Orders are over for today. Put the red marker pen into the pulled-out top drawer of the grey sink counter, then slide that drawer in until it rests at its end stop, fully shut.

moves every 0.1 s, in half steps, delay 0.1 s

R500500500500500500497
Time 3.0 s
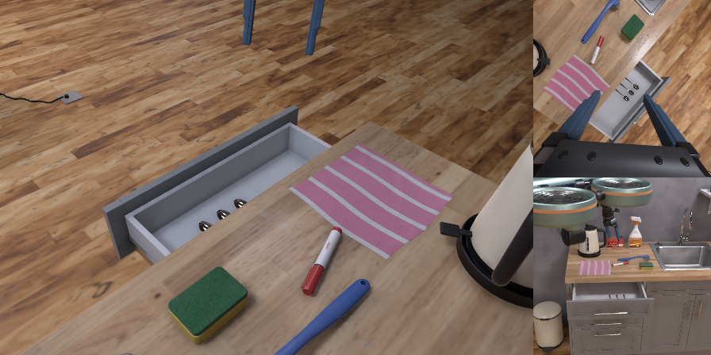C542 R505570397489596474402494518080e558527471

R506512492500502500500
R513528478498504499495
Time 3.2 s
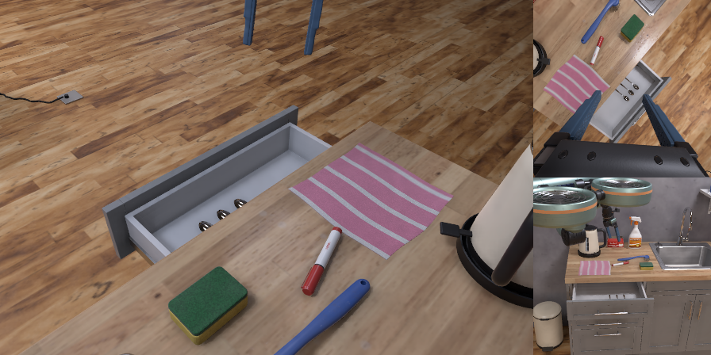C542 R506570397489596474402494518077e558527471

R523546461495508497500
R531564449495510495494
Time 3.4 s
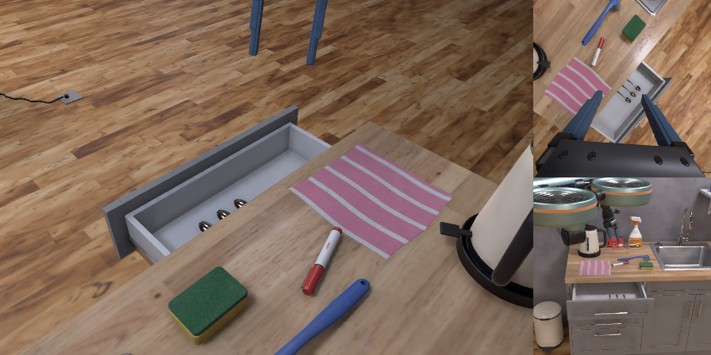C542 R507574394489596473402494520072e558529471

R535572442495512495500
R537574439495512495494
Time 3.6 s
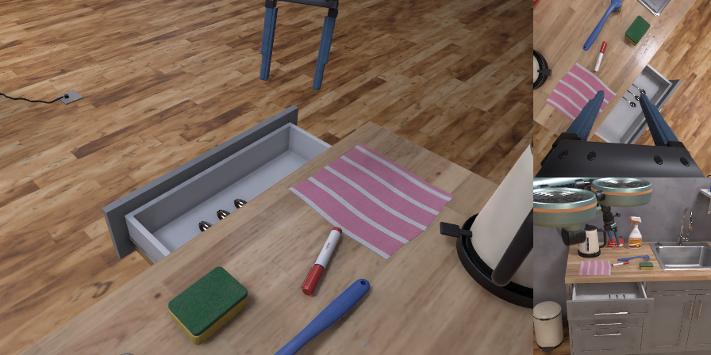C542 R512584386490595472403497526066e557534468

R539576441494512493500
R539576441492512494495
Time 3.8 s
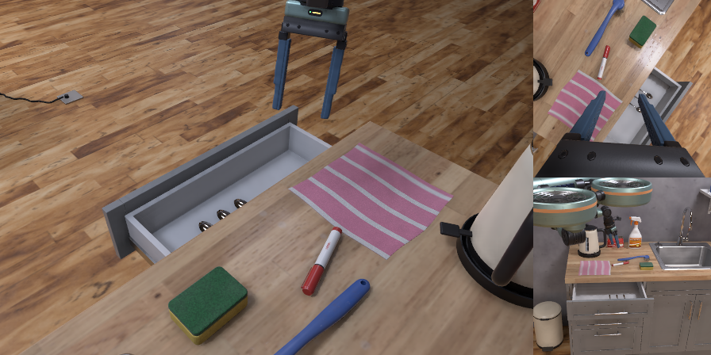C542 R515590382490595471404499529060e556536467

R537574439493512496500
R537574439493512496494
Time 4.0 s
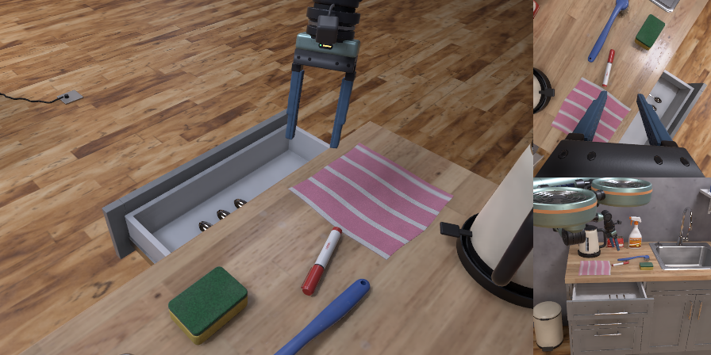C542 R519598375490595469406501533055e555540465

R533578442492512494500
R525582444494512493496
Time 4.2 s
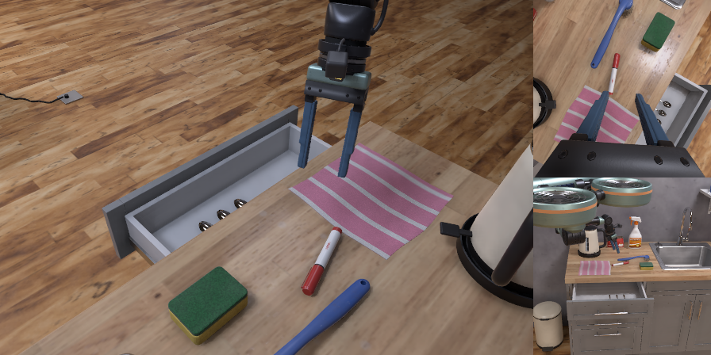C542 R524607369491594468407504538049e553544462

R515578453494512493500
R507570461492510494500
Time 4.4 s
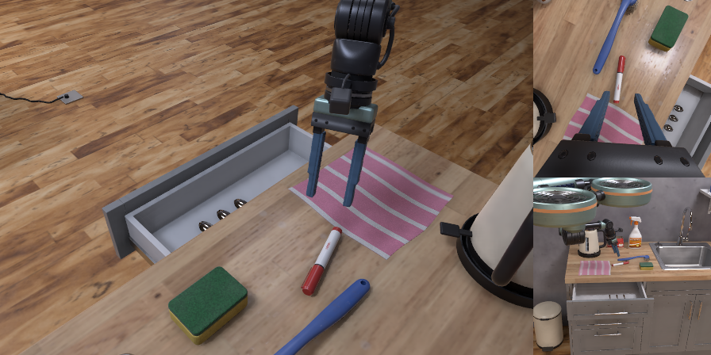C542 R526616363491594467409506542045e549548458

R500552475495506497500
R499526488498502499500
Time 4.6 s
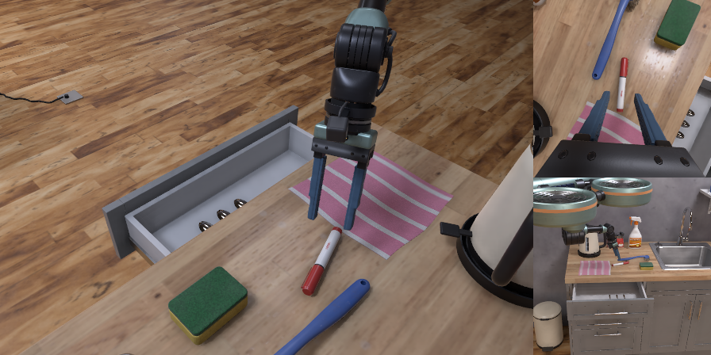C542 R526624359492593465411509545045e545552454

R499508496
R500502498
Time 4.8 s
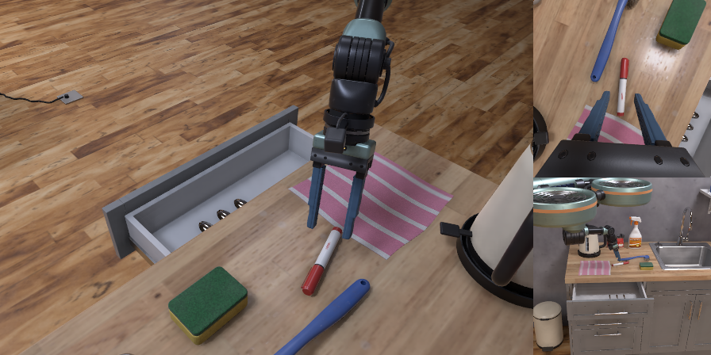C542 R526625358492593465411509545045e545553454

hold
hold
R500502498500500500493
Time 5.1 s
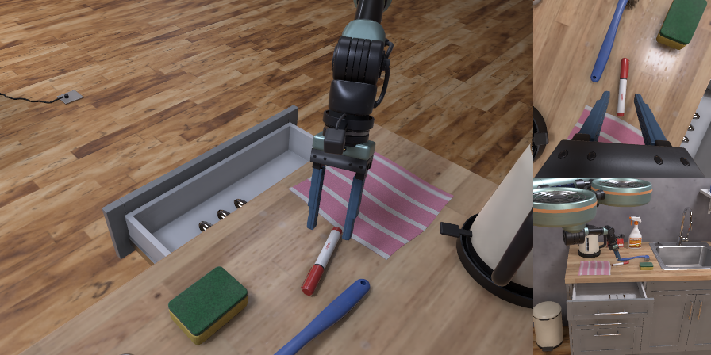C542 R526625358492593465411510545045e544553454

R498518492
R494536485500500500496
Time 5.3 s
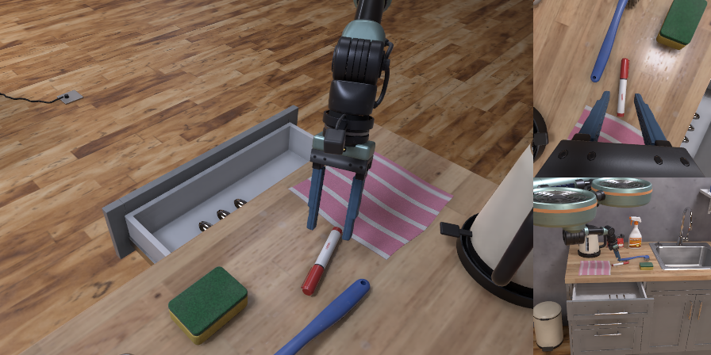C542 R526626358492593465411510545038e544554453

R494540485
R497536486500498500500
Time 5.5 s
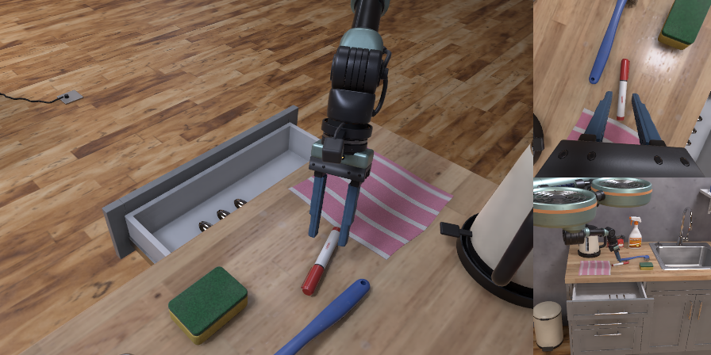C542 R526629357492593465411510545036e542555452

R497530488
R496524491
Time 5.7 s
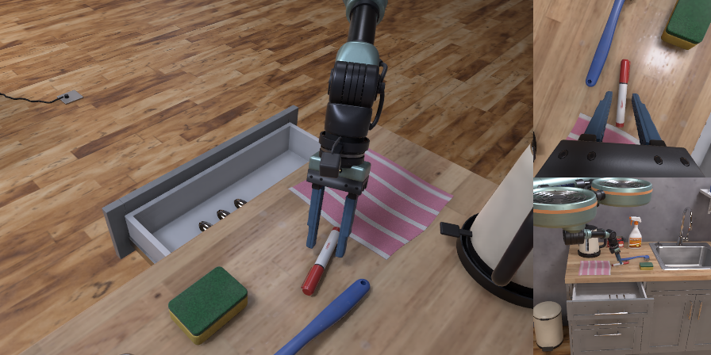C542 R525633355492593465411509545036e540556450

R499514494
hold
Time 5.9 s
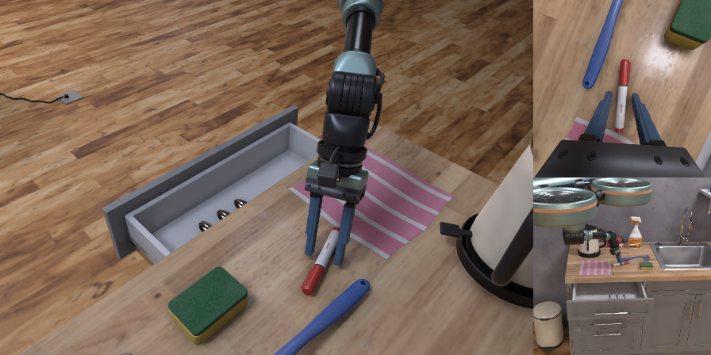C542 R525636354492593465411509545036e538557449

hold
R502500501500500500464
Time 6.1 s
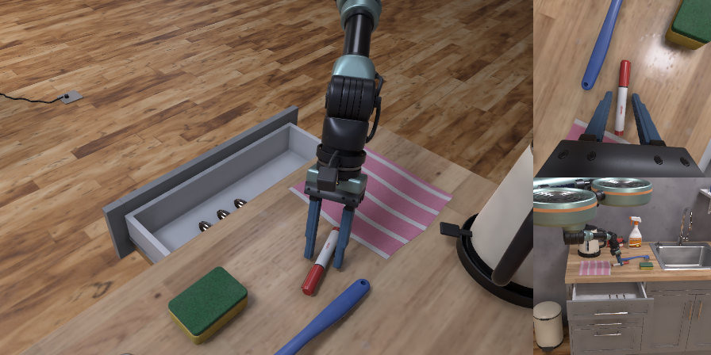C542 R525637354492593465411509545036e537558449

hold
R500500500
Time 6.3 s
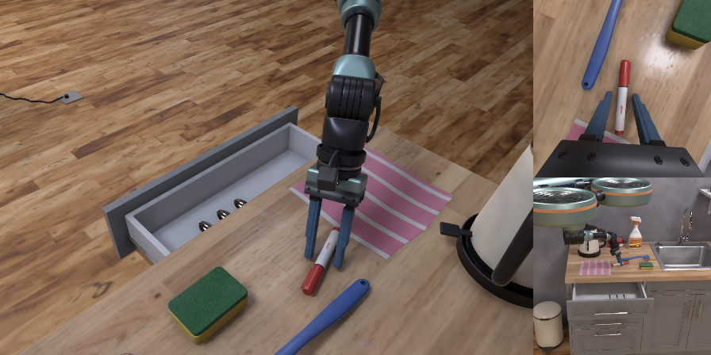C542 R525637354492593465411509545032e538558449

hold
hold
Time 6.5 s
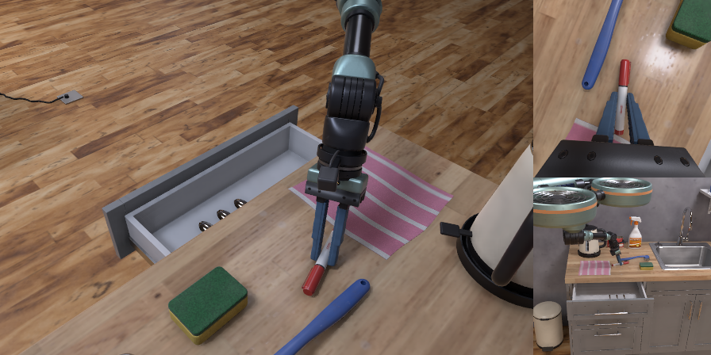C542 R525637354492593465411509545016e538558449

hold
R501476504500502500500
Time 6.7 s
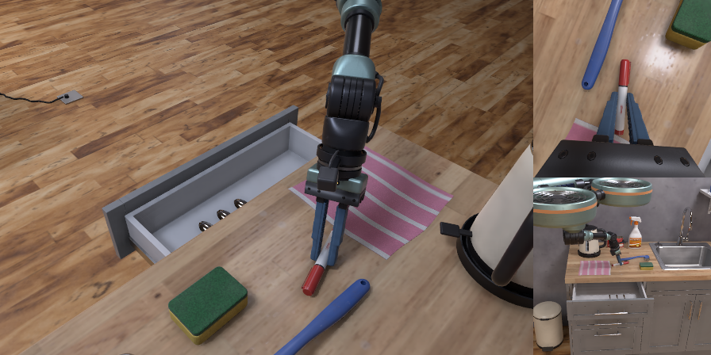C542 R525637354492593465411509545015e538558449

R501452512
R500436535500506500500
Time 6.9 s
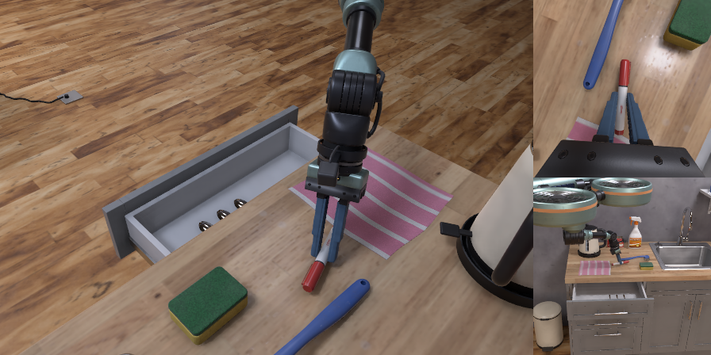C542 R525633354492593465411510545015e539557449

R496434561500510500500
R492456584502512500500
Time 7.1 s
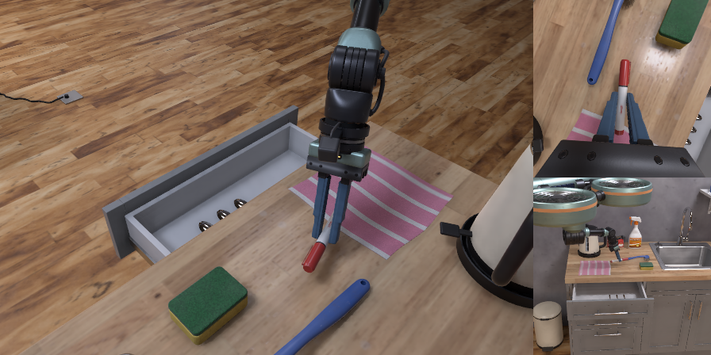C542 R525626359492593464413510547015e543554453

R488484600502512501500e549502583
R487500606502512501500e541514589
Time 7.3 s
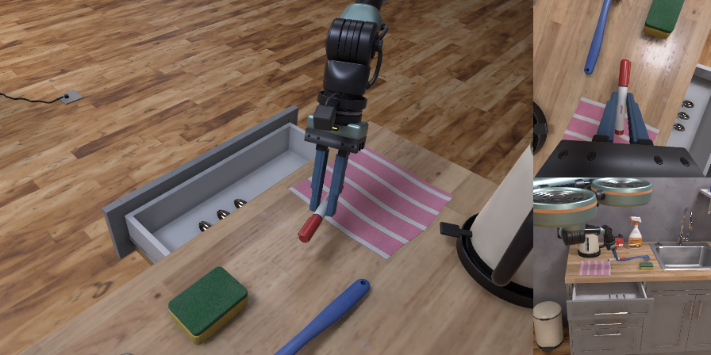C542 R524622372490593465415510552015e552552465

R486506609502510501500
R486506609502510501500
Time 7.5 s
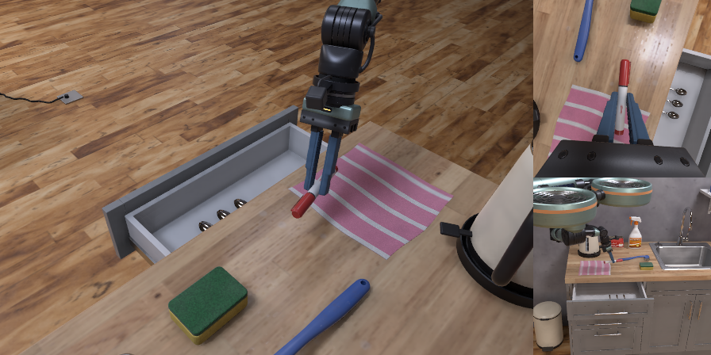C542 R522622384489593466417510555015e556554475

R486504609500512502500
R486504609500512502500
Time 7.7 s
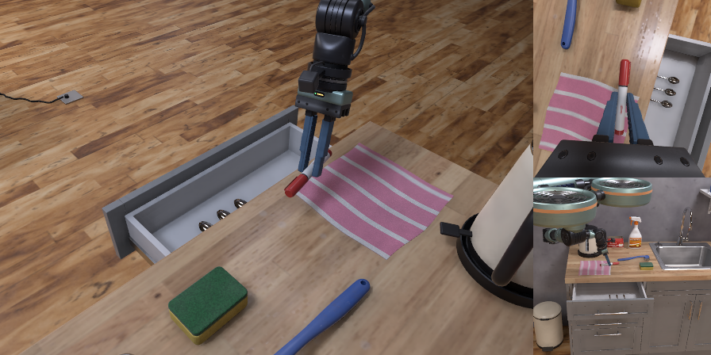C542 R521623393487593466419510558015e557554480

R486504609502510500500
R486504609502510500500
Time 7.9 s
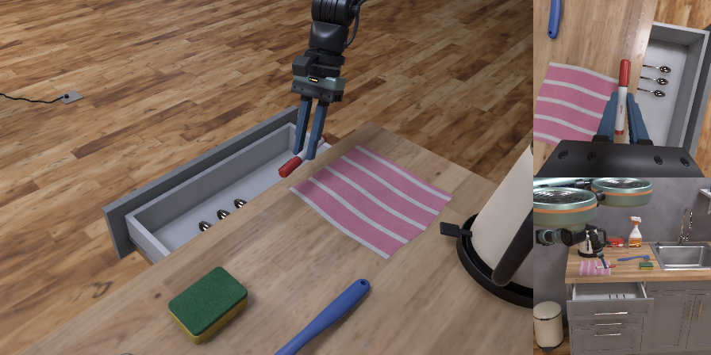C542 R519623404486593466421510561015e559554491

R486506609502510501500
R485510607502512501500
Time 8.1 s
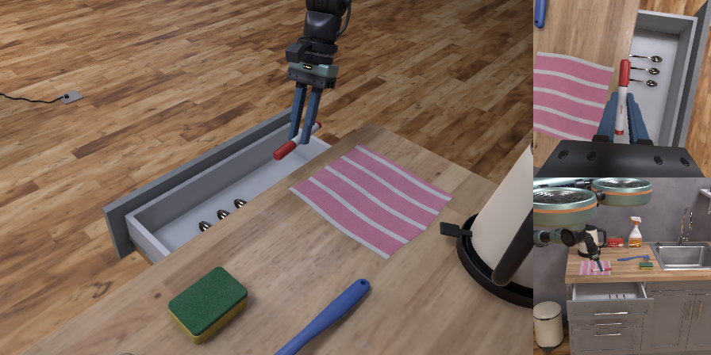C542 R518623416485593467424510564015e560553501

R486518602500512502500e483490599
R490546583500512500500
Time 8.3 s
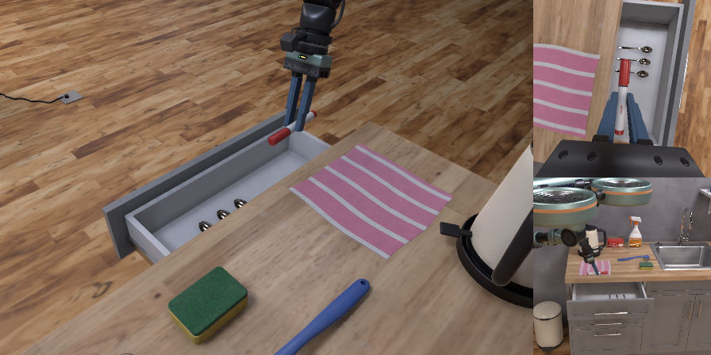C542 R516625428483593468427510567015e559551512

R492576558500512500500
R495596530
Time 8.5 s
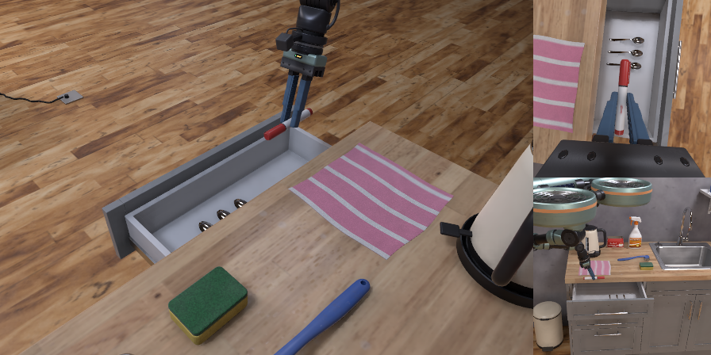C542 R515631436482593468430510570015e557551521

R498604509500504500500
R500606500e482556486
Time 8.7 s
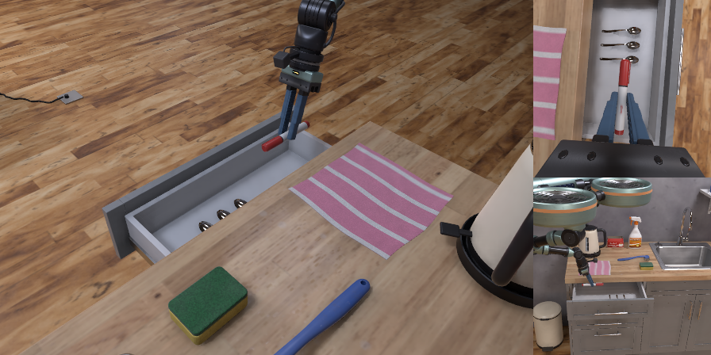C542 R515642438481593469431510572015e555555524

R500602500e478556487
R500582502e481544488
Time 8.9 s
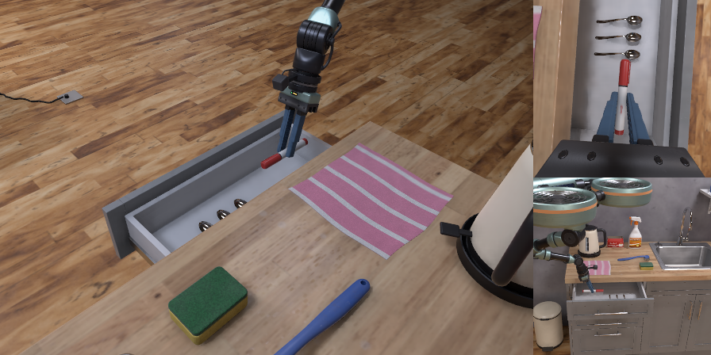C542 R515654438480593469432510572015e553561522

R500556502e487530489
R500528500e492516494
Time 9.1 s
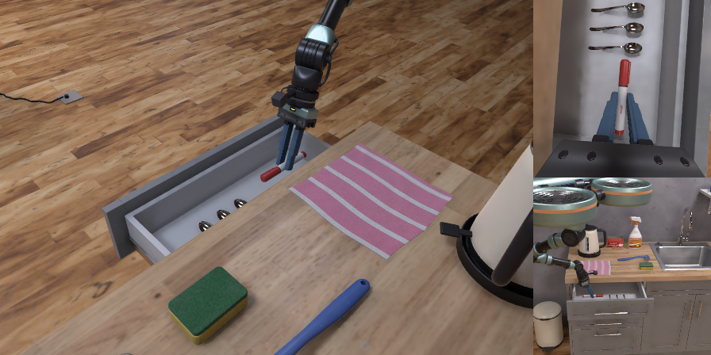C542 R515662438481593469432510572015e551566520

Re497506497
hold
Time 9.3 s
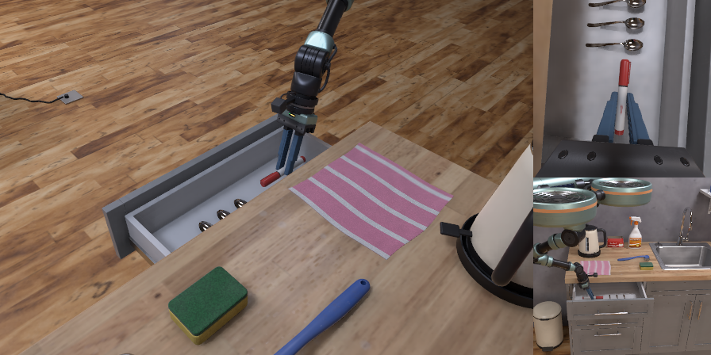C542 R515664438481593469432510572015e550568520

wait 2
R500500500
R500510500
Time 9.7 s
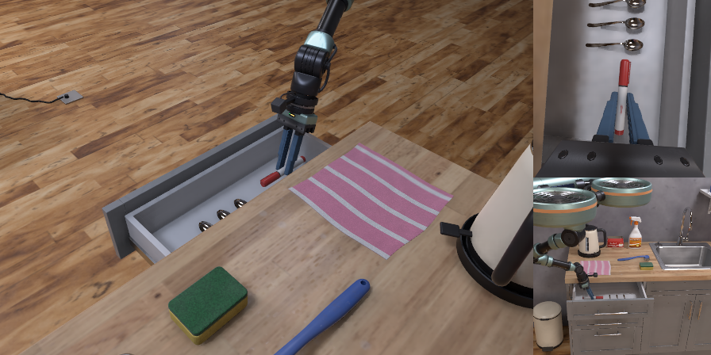C542 R515664438481593469432510572015e550568520

R500524500
R500534500
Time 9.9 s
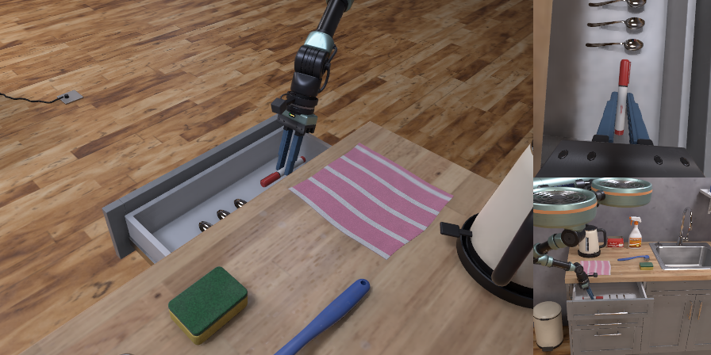C542 R515665438481593469432510572015e550568519

R500536500
R500532500
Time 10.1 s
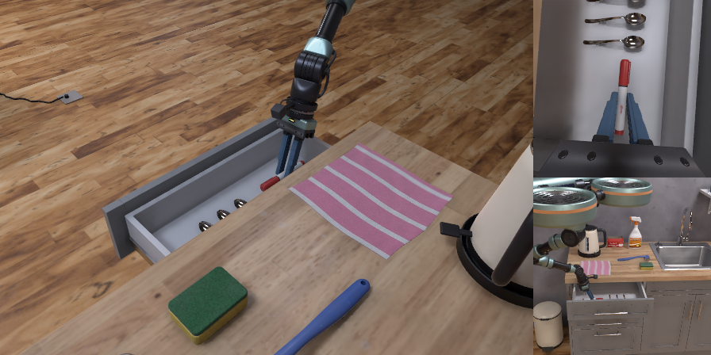C542 R515669438481593469432510572015e549570518

R500524500
R500514500500500500520
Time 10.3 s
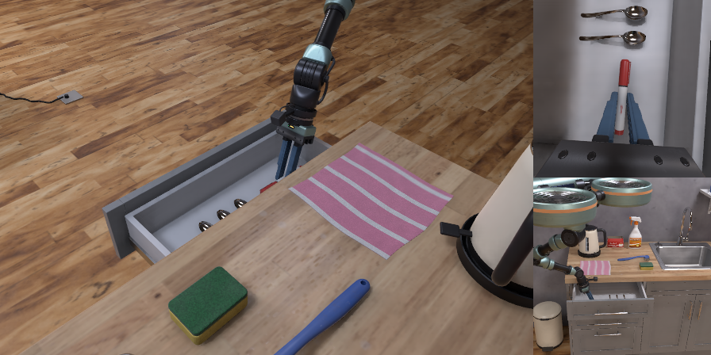C542 R515672438481593469432510572015e548572517

hold
hold
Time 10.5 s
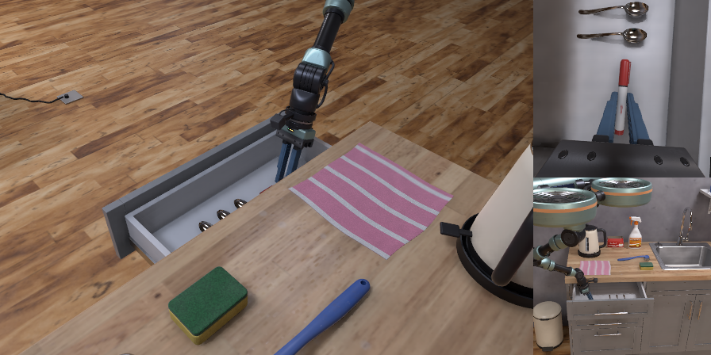C542 R515674438481593469432510572017e548572517

hold
hold
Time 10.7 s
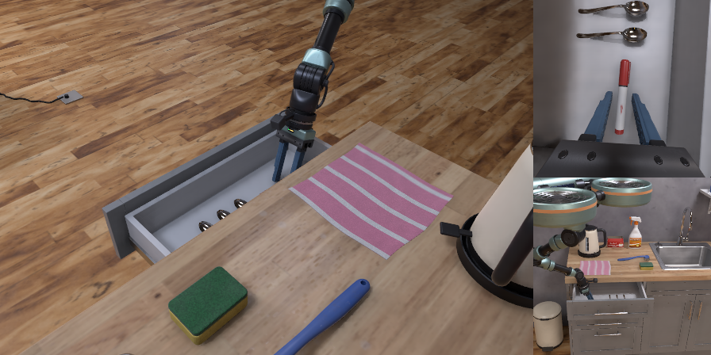C542 R515674438481593469432510572035e548572517

hold
R500476500
R500448500500500500497e510478514
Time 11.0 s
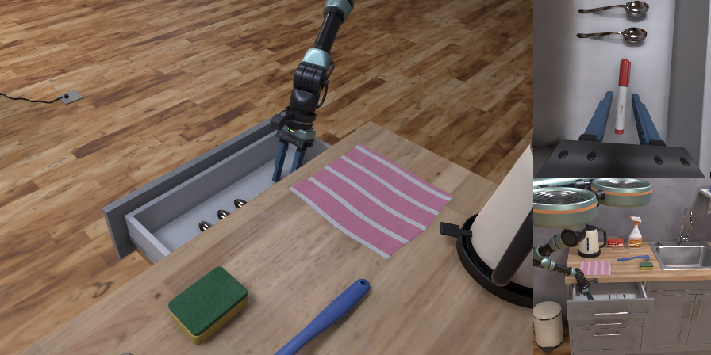C542 R515674438481593469432510572035e548571517

R500424500502496501500e512468522
R500410500502492501495
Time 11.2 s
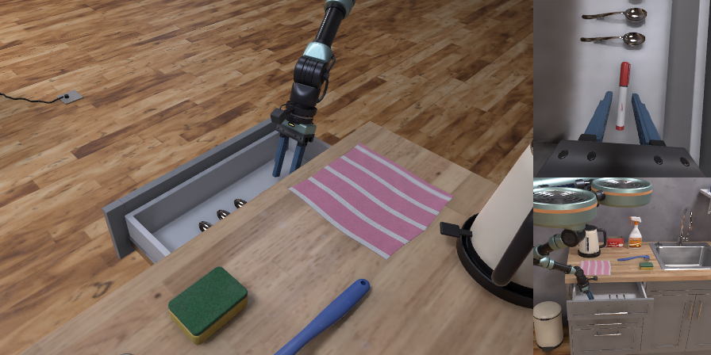C542 R515669438481593469432510572034e549570518

R496410501504482501500
R488420503507470502496
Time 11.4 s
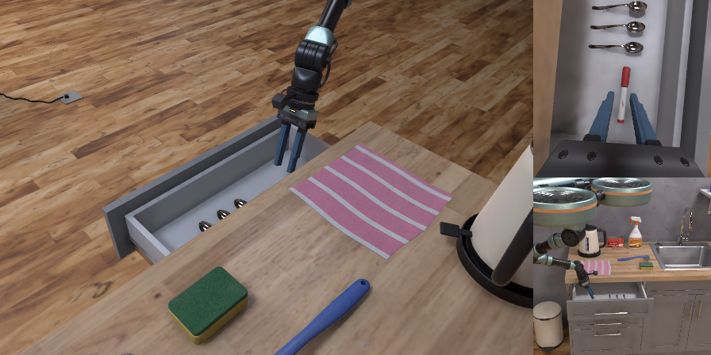C542 R515656439482593469428509569029e551564523

R476432502507464504500
R466446504505464503497
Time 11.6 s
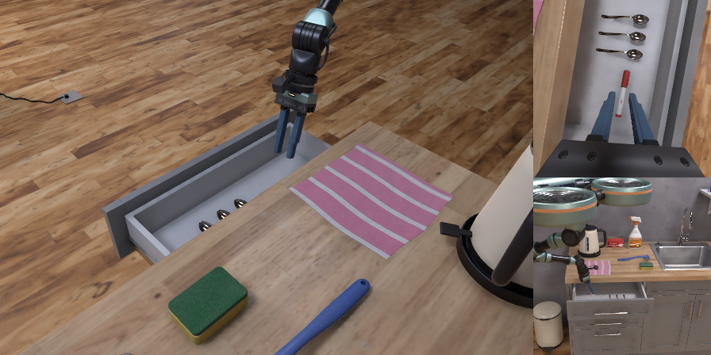C542 R514650439484594470422507563025e550564524

R452460508505464503500e471540509
R438472509505464503497e465554500
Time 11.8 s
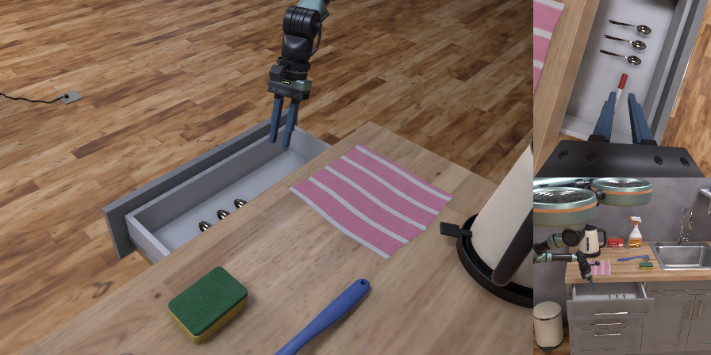C542 R510643439487594470414505551022e548566526

R424484510505466503500e458562490
R418494512505466503496
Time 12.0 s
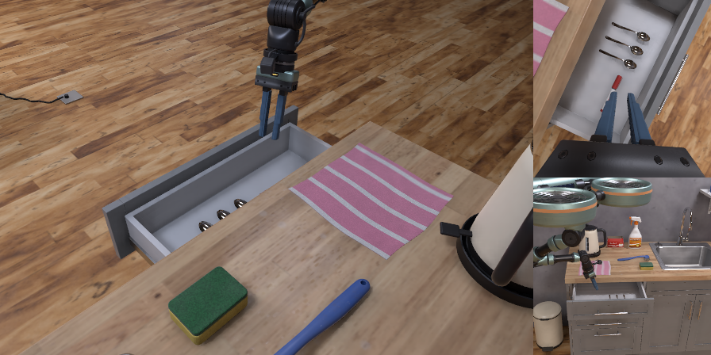C542 R501640441491595470407502536019e542576525

R434498508502472501500e471544474
R452500506502482501500e491522471
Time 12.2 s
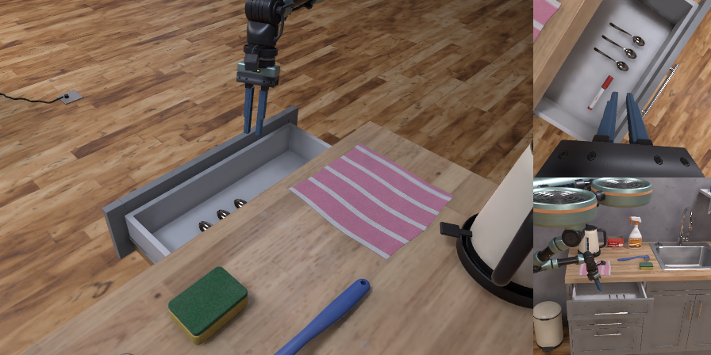C542 R495639442493595470404501527015e539579524

R463502507502486501500e497514472
R465502509502486501500e515502453
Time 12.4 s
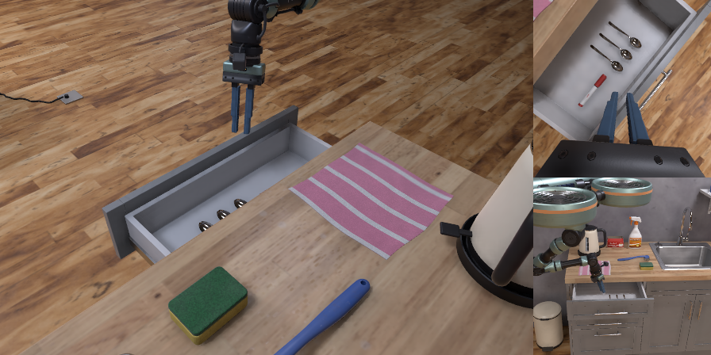C542 R488639442495595470402501519015e538582520

R461500508502484501497e551476407
R458500506500484502500e561458365
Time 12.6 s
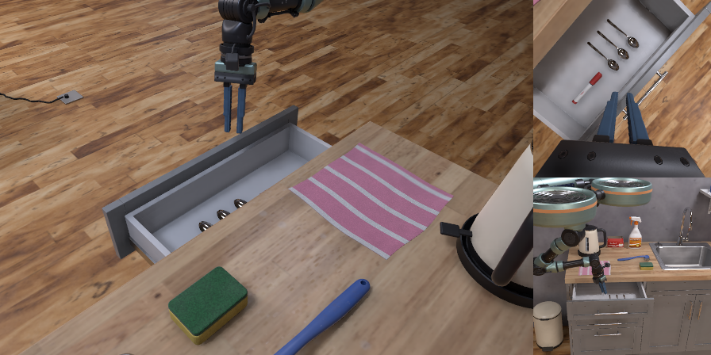C542 R485639443496596471401500514015e539582516

R458500504500482502500e539462357
R456500505500482502500e507480377
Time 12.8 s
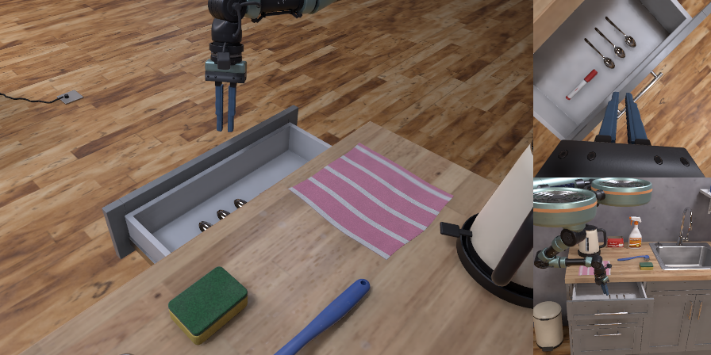C542 R481639444497596471400500508012e546578502

R449500509500480502497e479500392
R433502511500472502500e449524395
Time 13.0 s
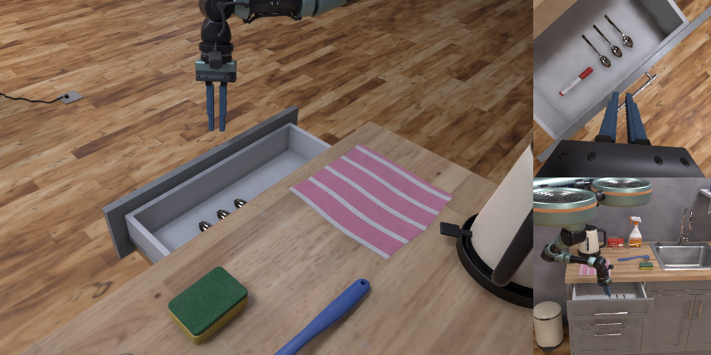C542 R476639444499596471400499502012e547575488

R424508510501466504500e425538405
R428518510501464504500e420538427
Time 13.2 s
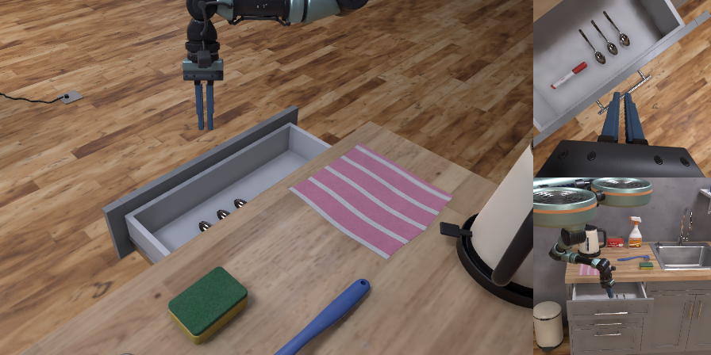C542 R469639445501596471400499492007e542578476

R442528508500464502500e427532446
R458540504499464502500e439522462
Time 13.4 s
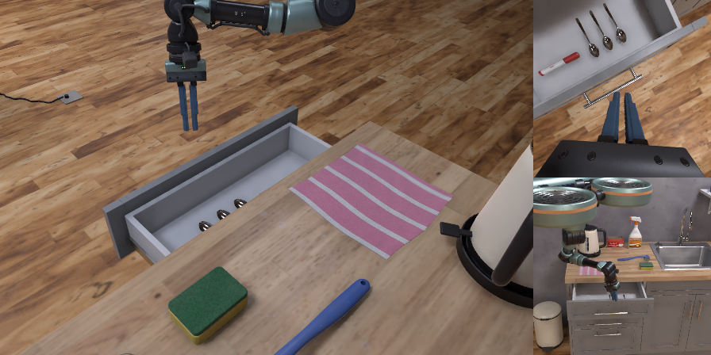C542 R461641446504596472402497478007e534582468

R471554499499464502503e454514470
R486568495499466502503e467506475
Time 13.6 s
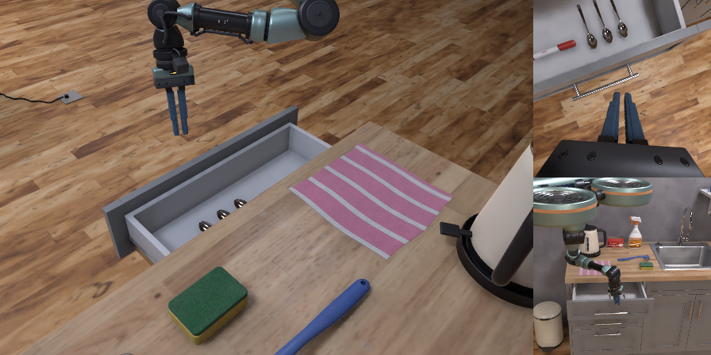C542 R456646447507596472406497465007e527585464

R497576495497466503496e475502482
R504580493497466503500e480502484
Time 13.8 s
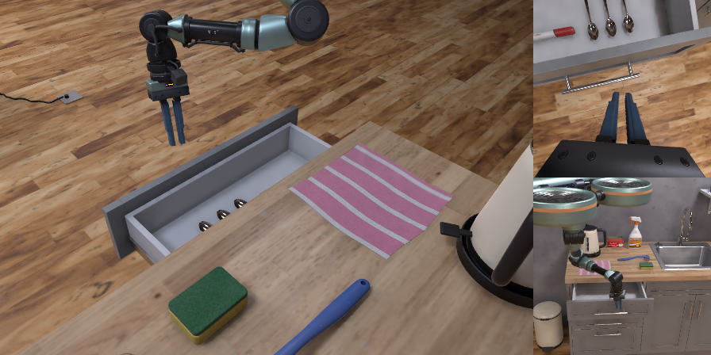C542 R454653446511596473412496453010e522586461

R508576492497470503500e483504488
R509560494499476502500e486504493
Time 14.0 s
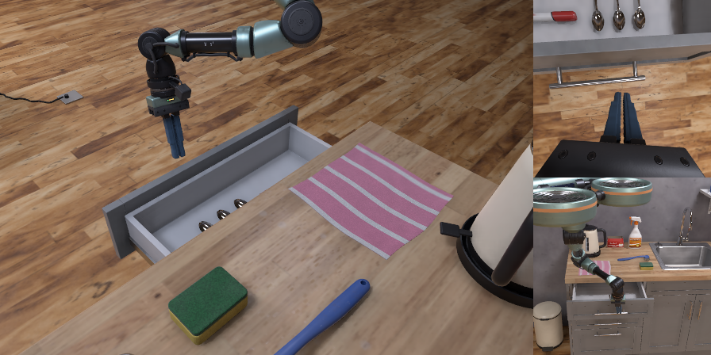C542 R454662445513595473419495442003e520586459

R507542496499484502500e489502497
R504520499
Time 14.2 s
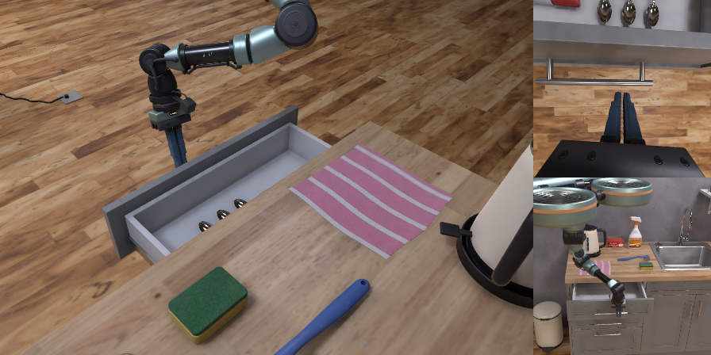C542 R455669445515595473425494434003e518587458

R500504500500498500500
hold
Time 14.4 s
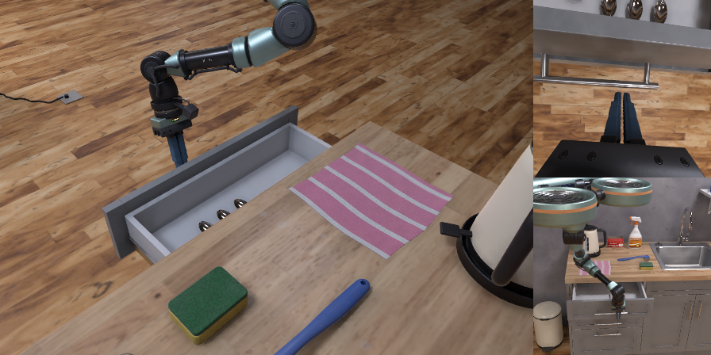C542 R456672444516595473427493432003e517587458

R500500500
R503500497
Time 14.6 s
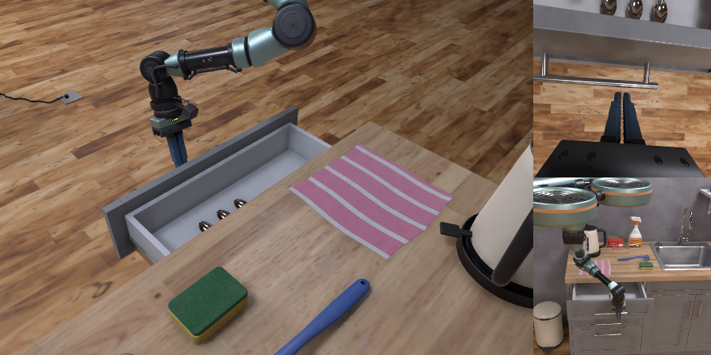C542 R456672444516595473427493432003e517587458

R511500487
R519500479
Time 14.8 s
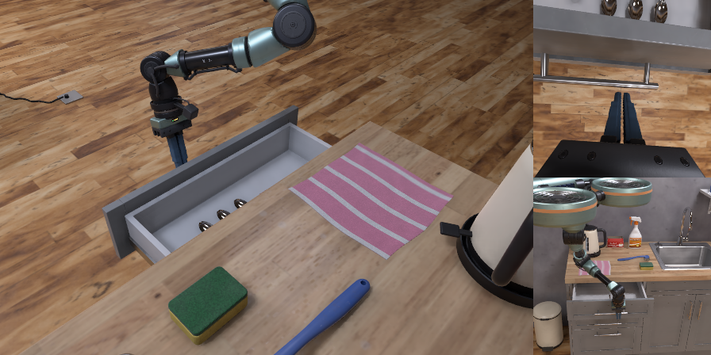C542 R456672444516595473427493432003e517587458

R526500473
R533500467498500499500
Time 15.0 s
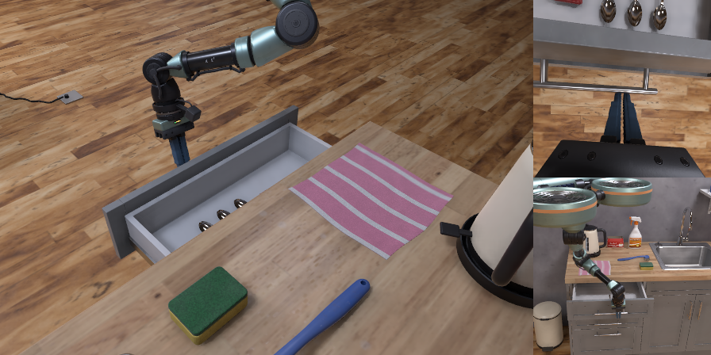C542 R458672442516595473427493432003e519585458

R550500451495500495500
R559500440495500495500
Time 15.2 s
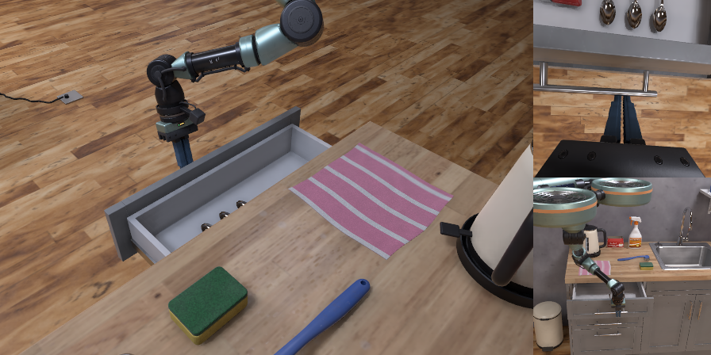C542 R461672439515595473427493432003e521584457

R563500437495500495500
R564500435493500496500
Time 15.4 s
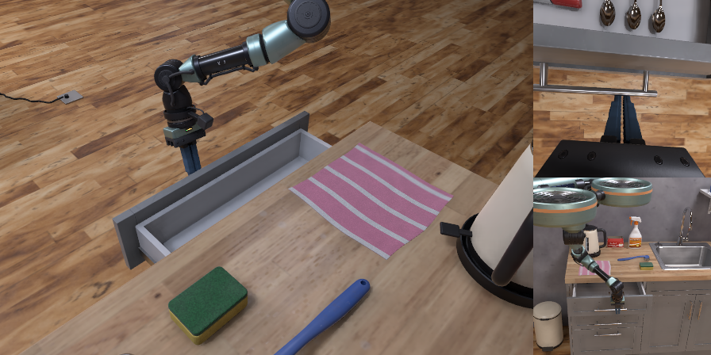C542 R466672434517594472427493432003e524581456

R564500435493500496500
R564500435495500495500
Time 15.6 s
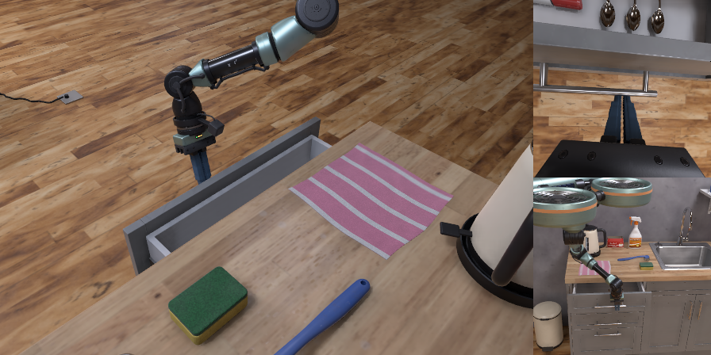C542 R474672425518593469426492433003e529576455

R564500435495500495500
R565500437495500495500
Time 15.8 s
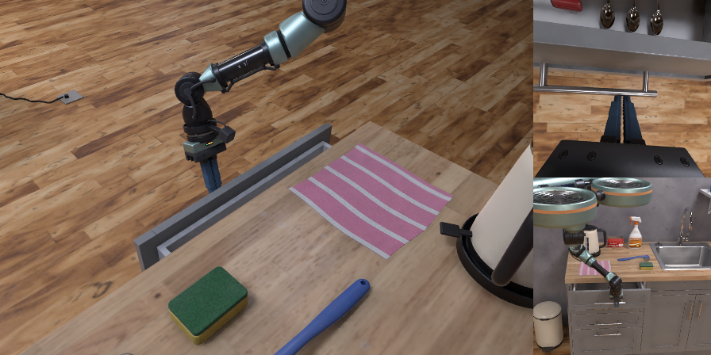C542 R479672421519593468426492433003e531575455

R565498437495500495500
R563498437495500495500
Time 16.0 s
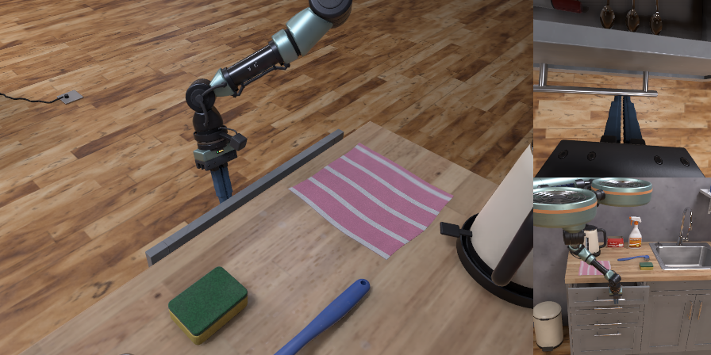C542 R485672414520592466426492433003e533572455

R559498440493498496500
R551498448
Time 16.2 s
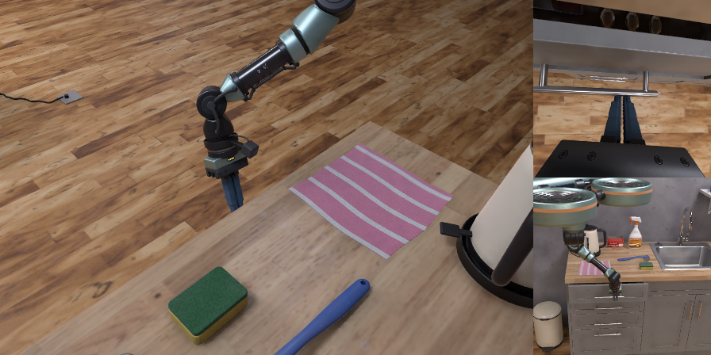C542 R493672406521591465426491433003e535569454

R538498462497500497500
R526498473
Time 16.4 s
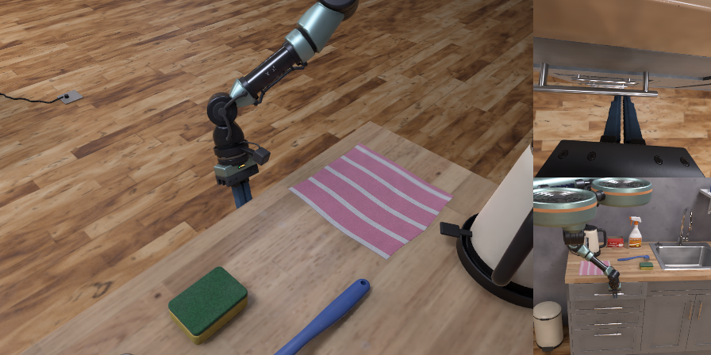C542 R497672402522591464426491433003e535569454

R520498481
R518498481
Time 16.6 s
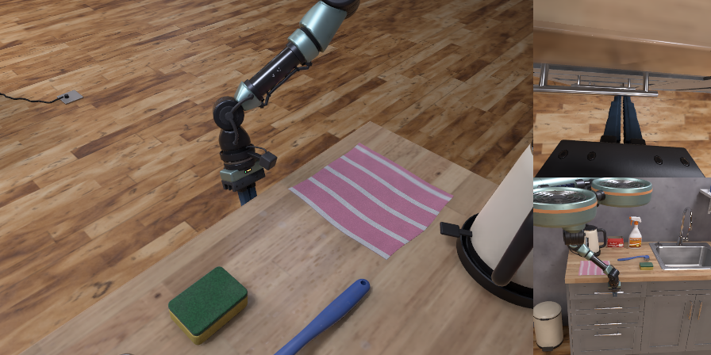C542 R500672399523590463426491433003e536567454

R515498484e501490494
R512500489e501492494
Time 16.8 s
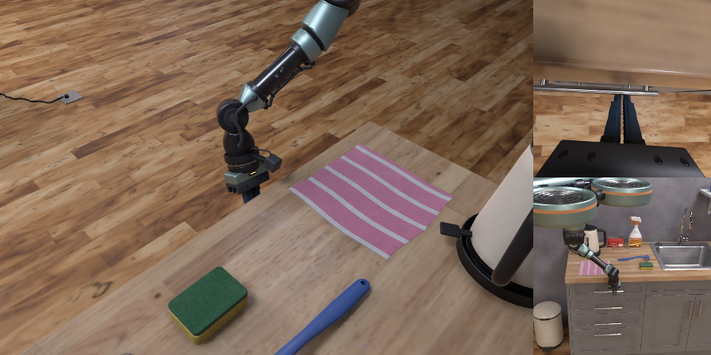C542 R502672397523590463426491433003e536567454

R508500492
hold
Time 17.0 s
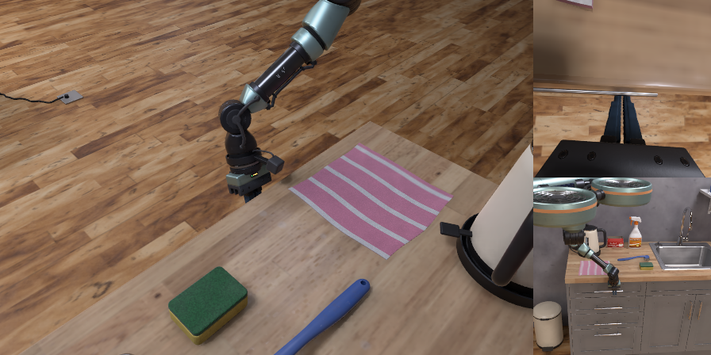C542 R502672397522590463426491434003e536566453

hold
hold
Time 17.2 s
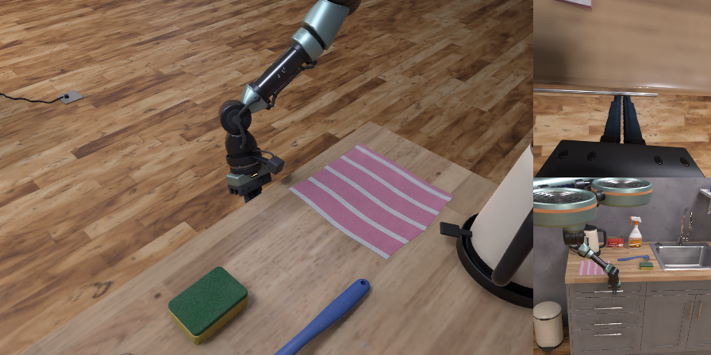C542 R502672397522590463426491433003e536566453

hold
hold
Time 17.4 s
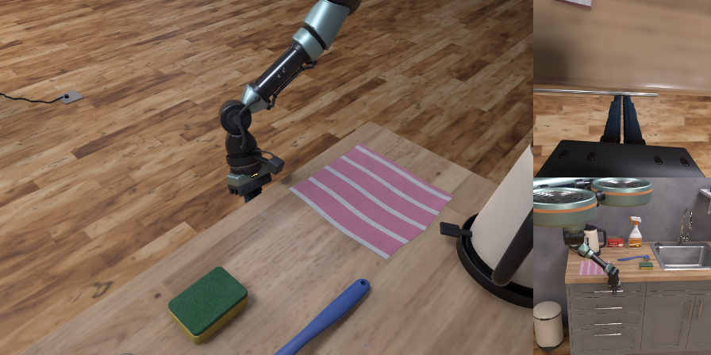C542 R502672397522590463426491433003e536566453

R495496505
R481494521498500499532
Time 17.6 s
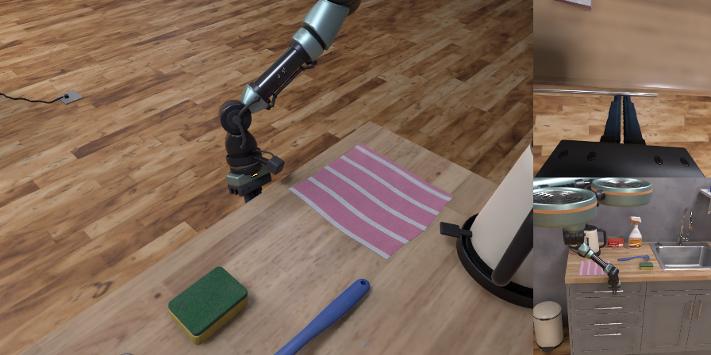C542 R502672397522590463426491433003e536566453

R461484543
R449472554500500500540
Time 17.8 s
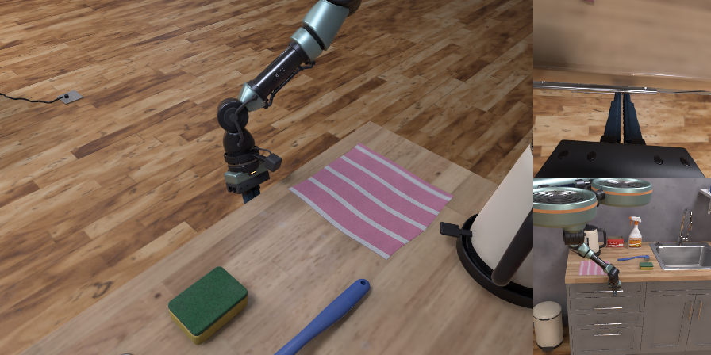C542 R501671398523590463426491433003e536567453

R446466555500500500540
R449466552500500500540
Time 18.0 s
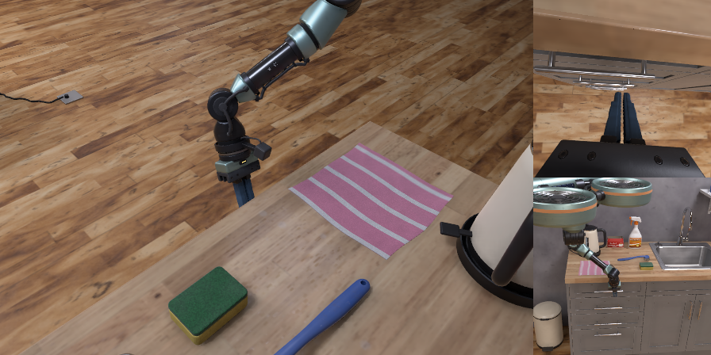C542 R495668404523590462426491434003e536567454

R461472541500500500540e492502494
R474482527502500500540
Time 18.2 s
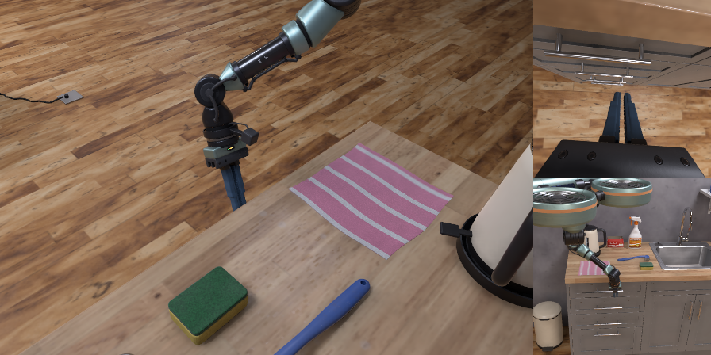C542 R489664410523590462426491434013e536568454

R487492514502500500540
R495498505500500500538
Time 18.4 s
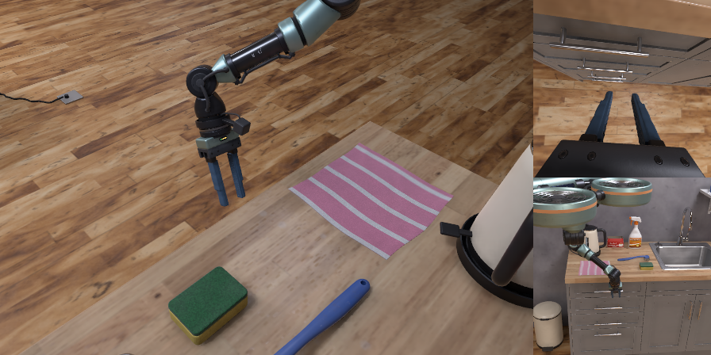C542 R486662413523590462426491434042e536568453

hold
hold
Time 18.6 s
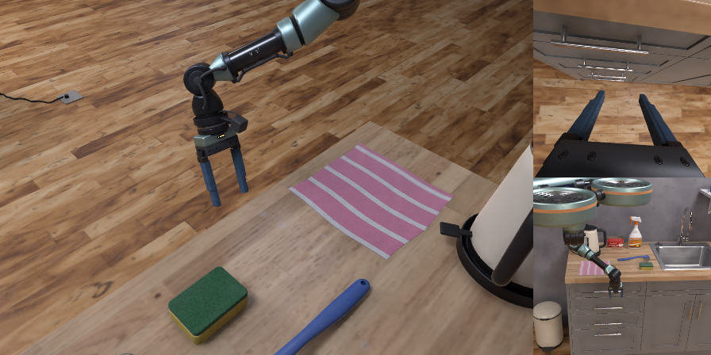C542 R486662414523590462426491434070e535568453

hold
hold
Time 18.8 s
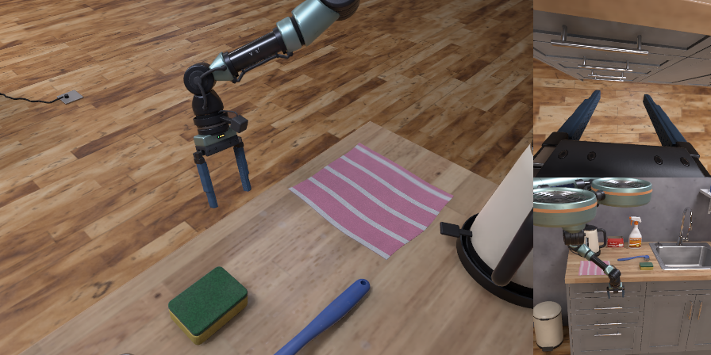C542 R486662414523590462426491434080e535568454

hold
hold
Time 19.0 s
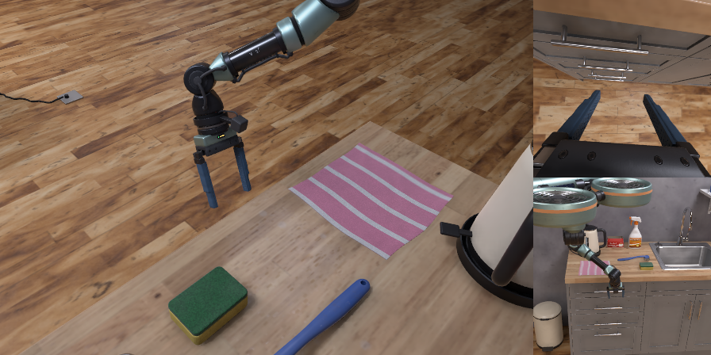C542 R486662414523590462426491434080e535568454

hold
hold
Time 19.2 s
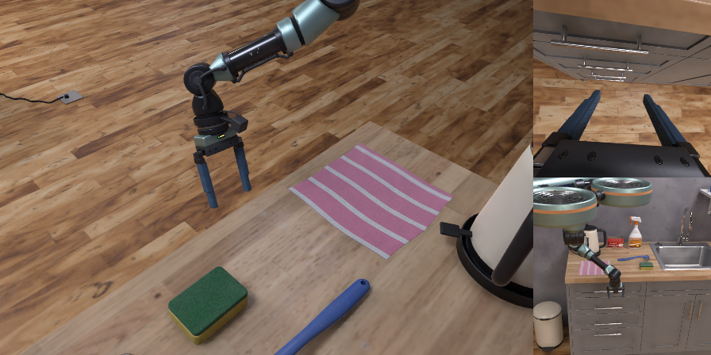C542 R486662414523590462426491434080e535568454

hold
hold
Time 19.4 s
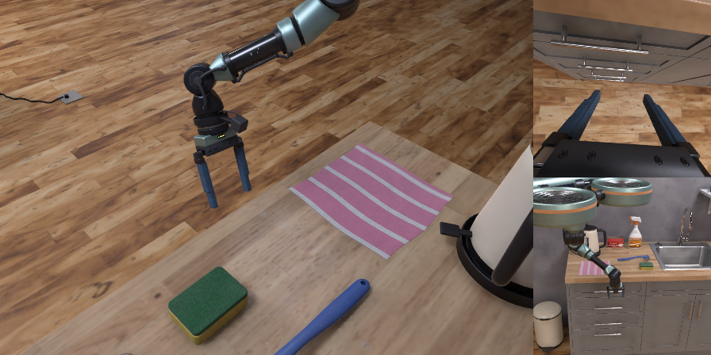C542 R486662414523590462426491434080e535568454

done
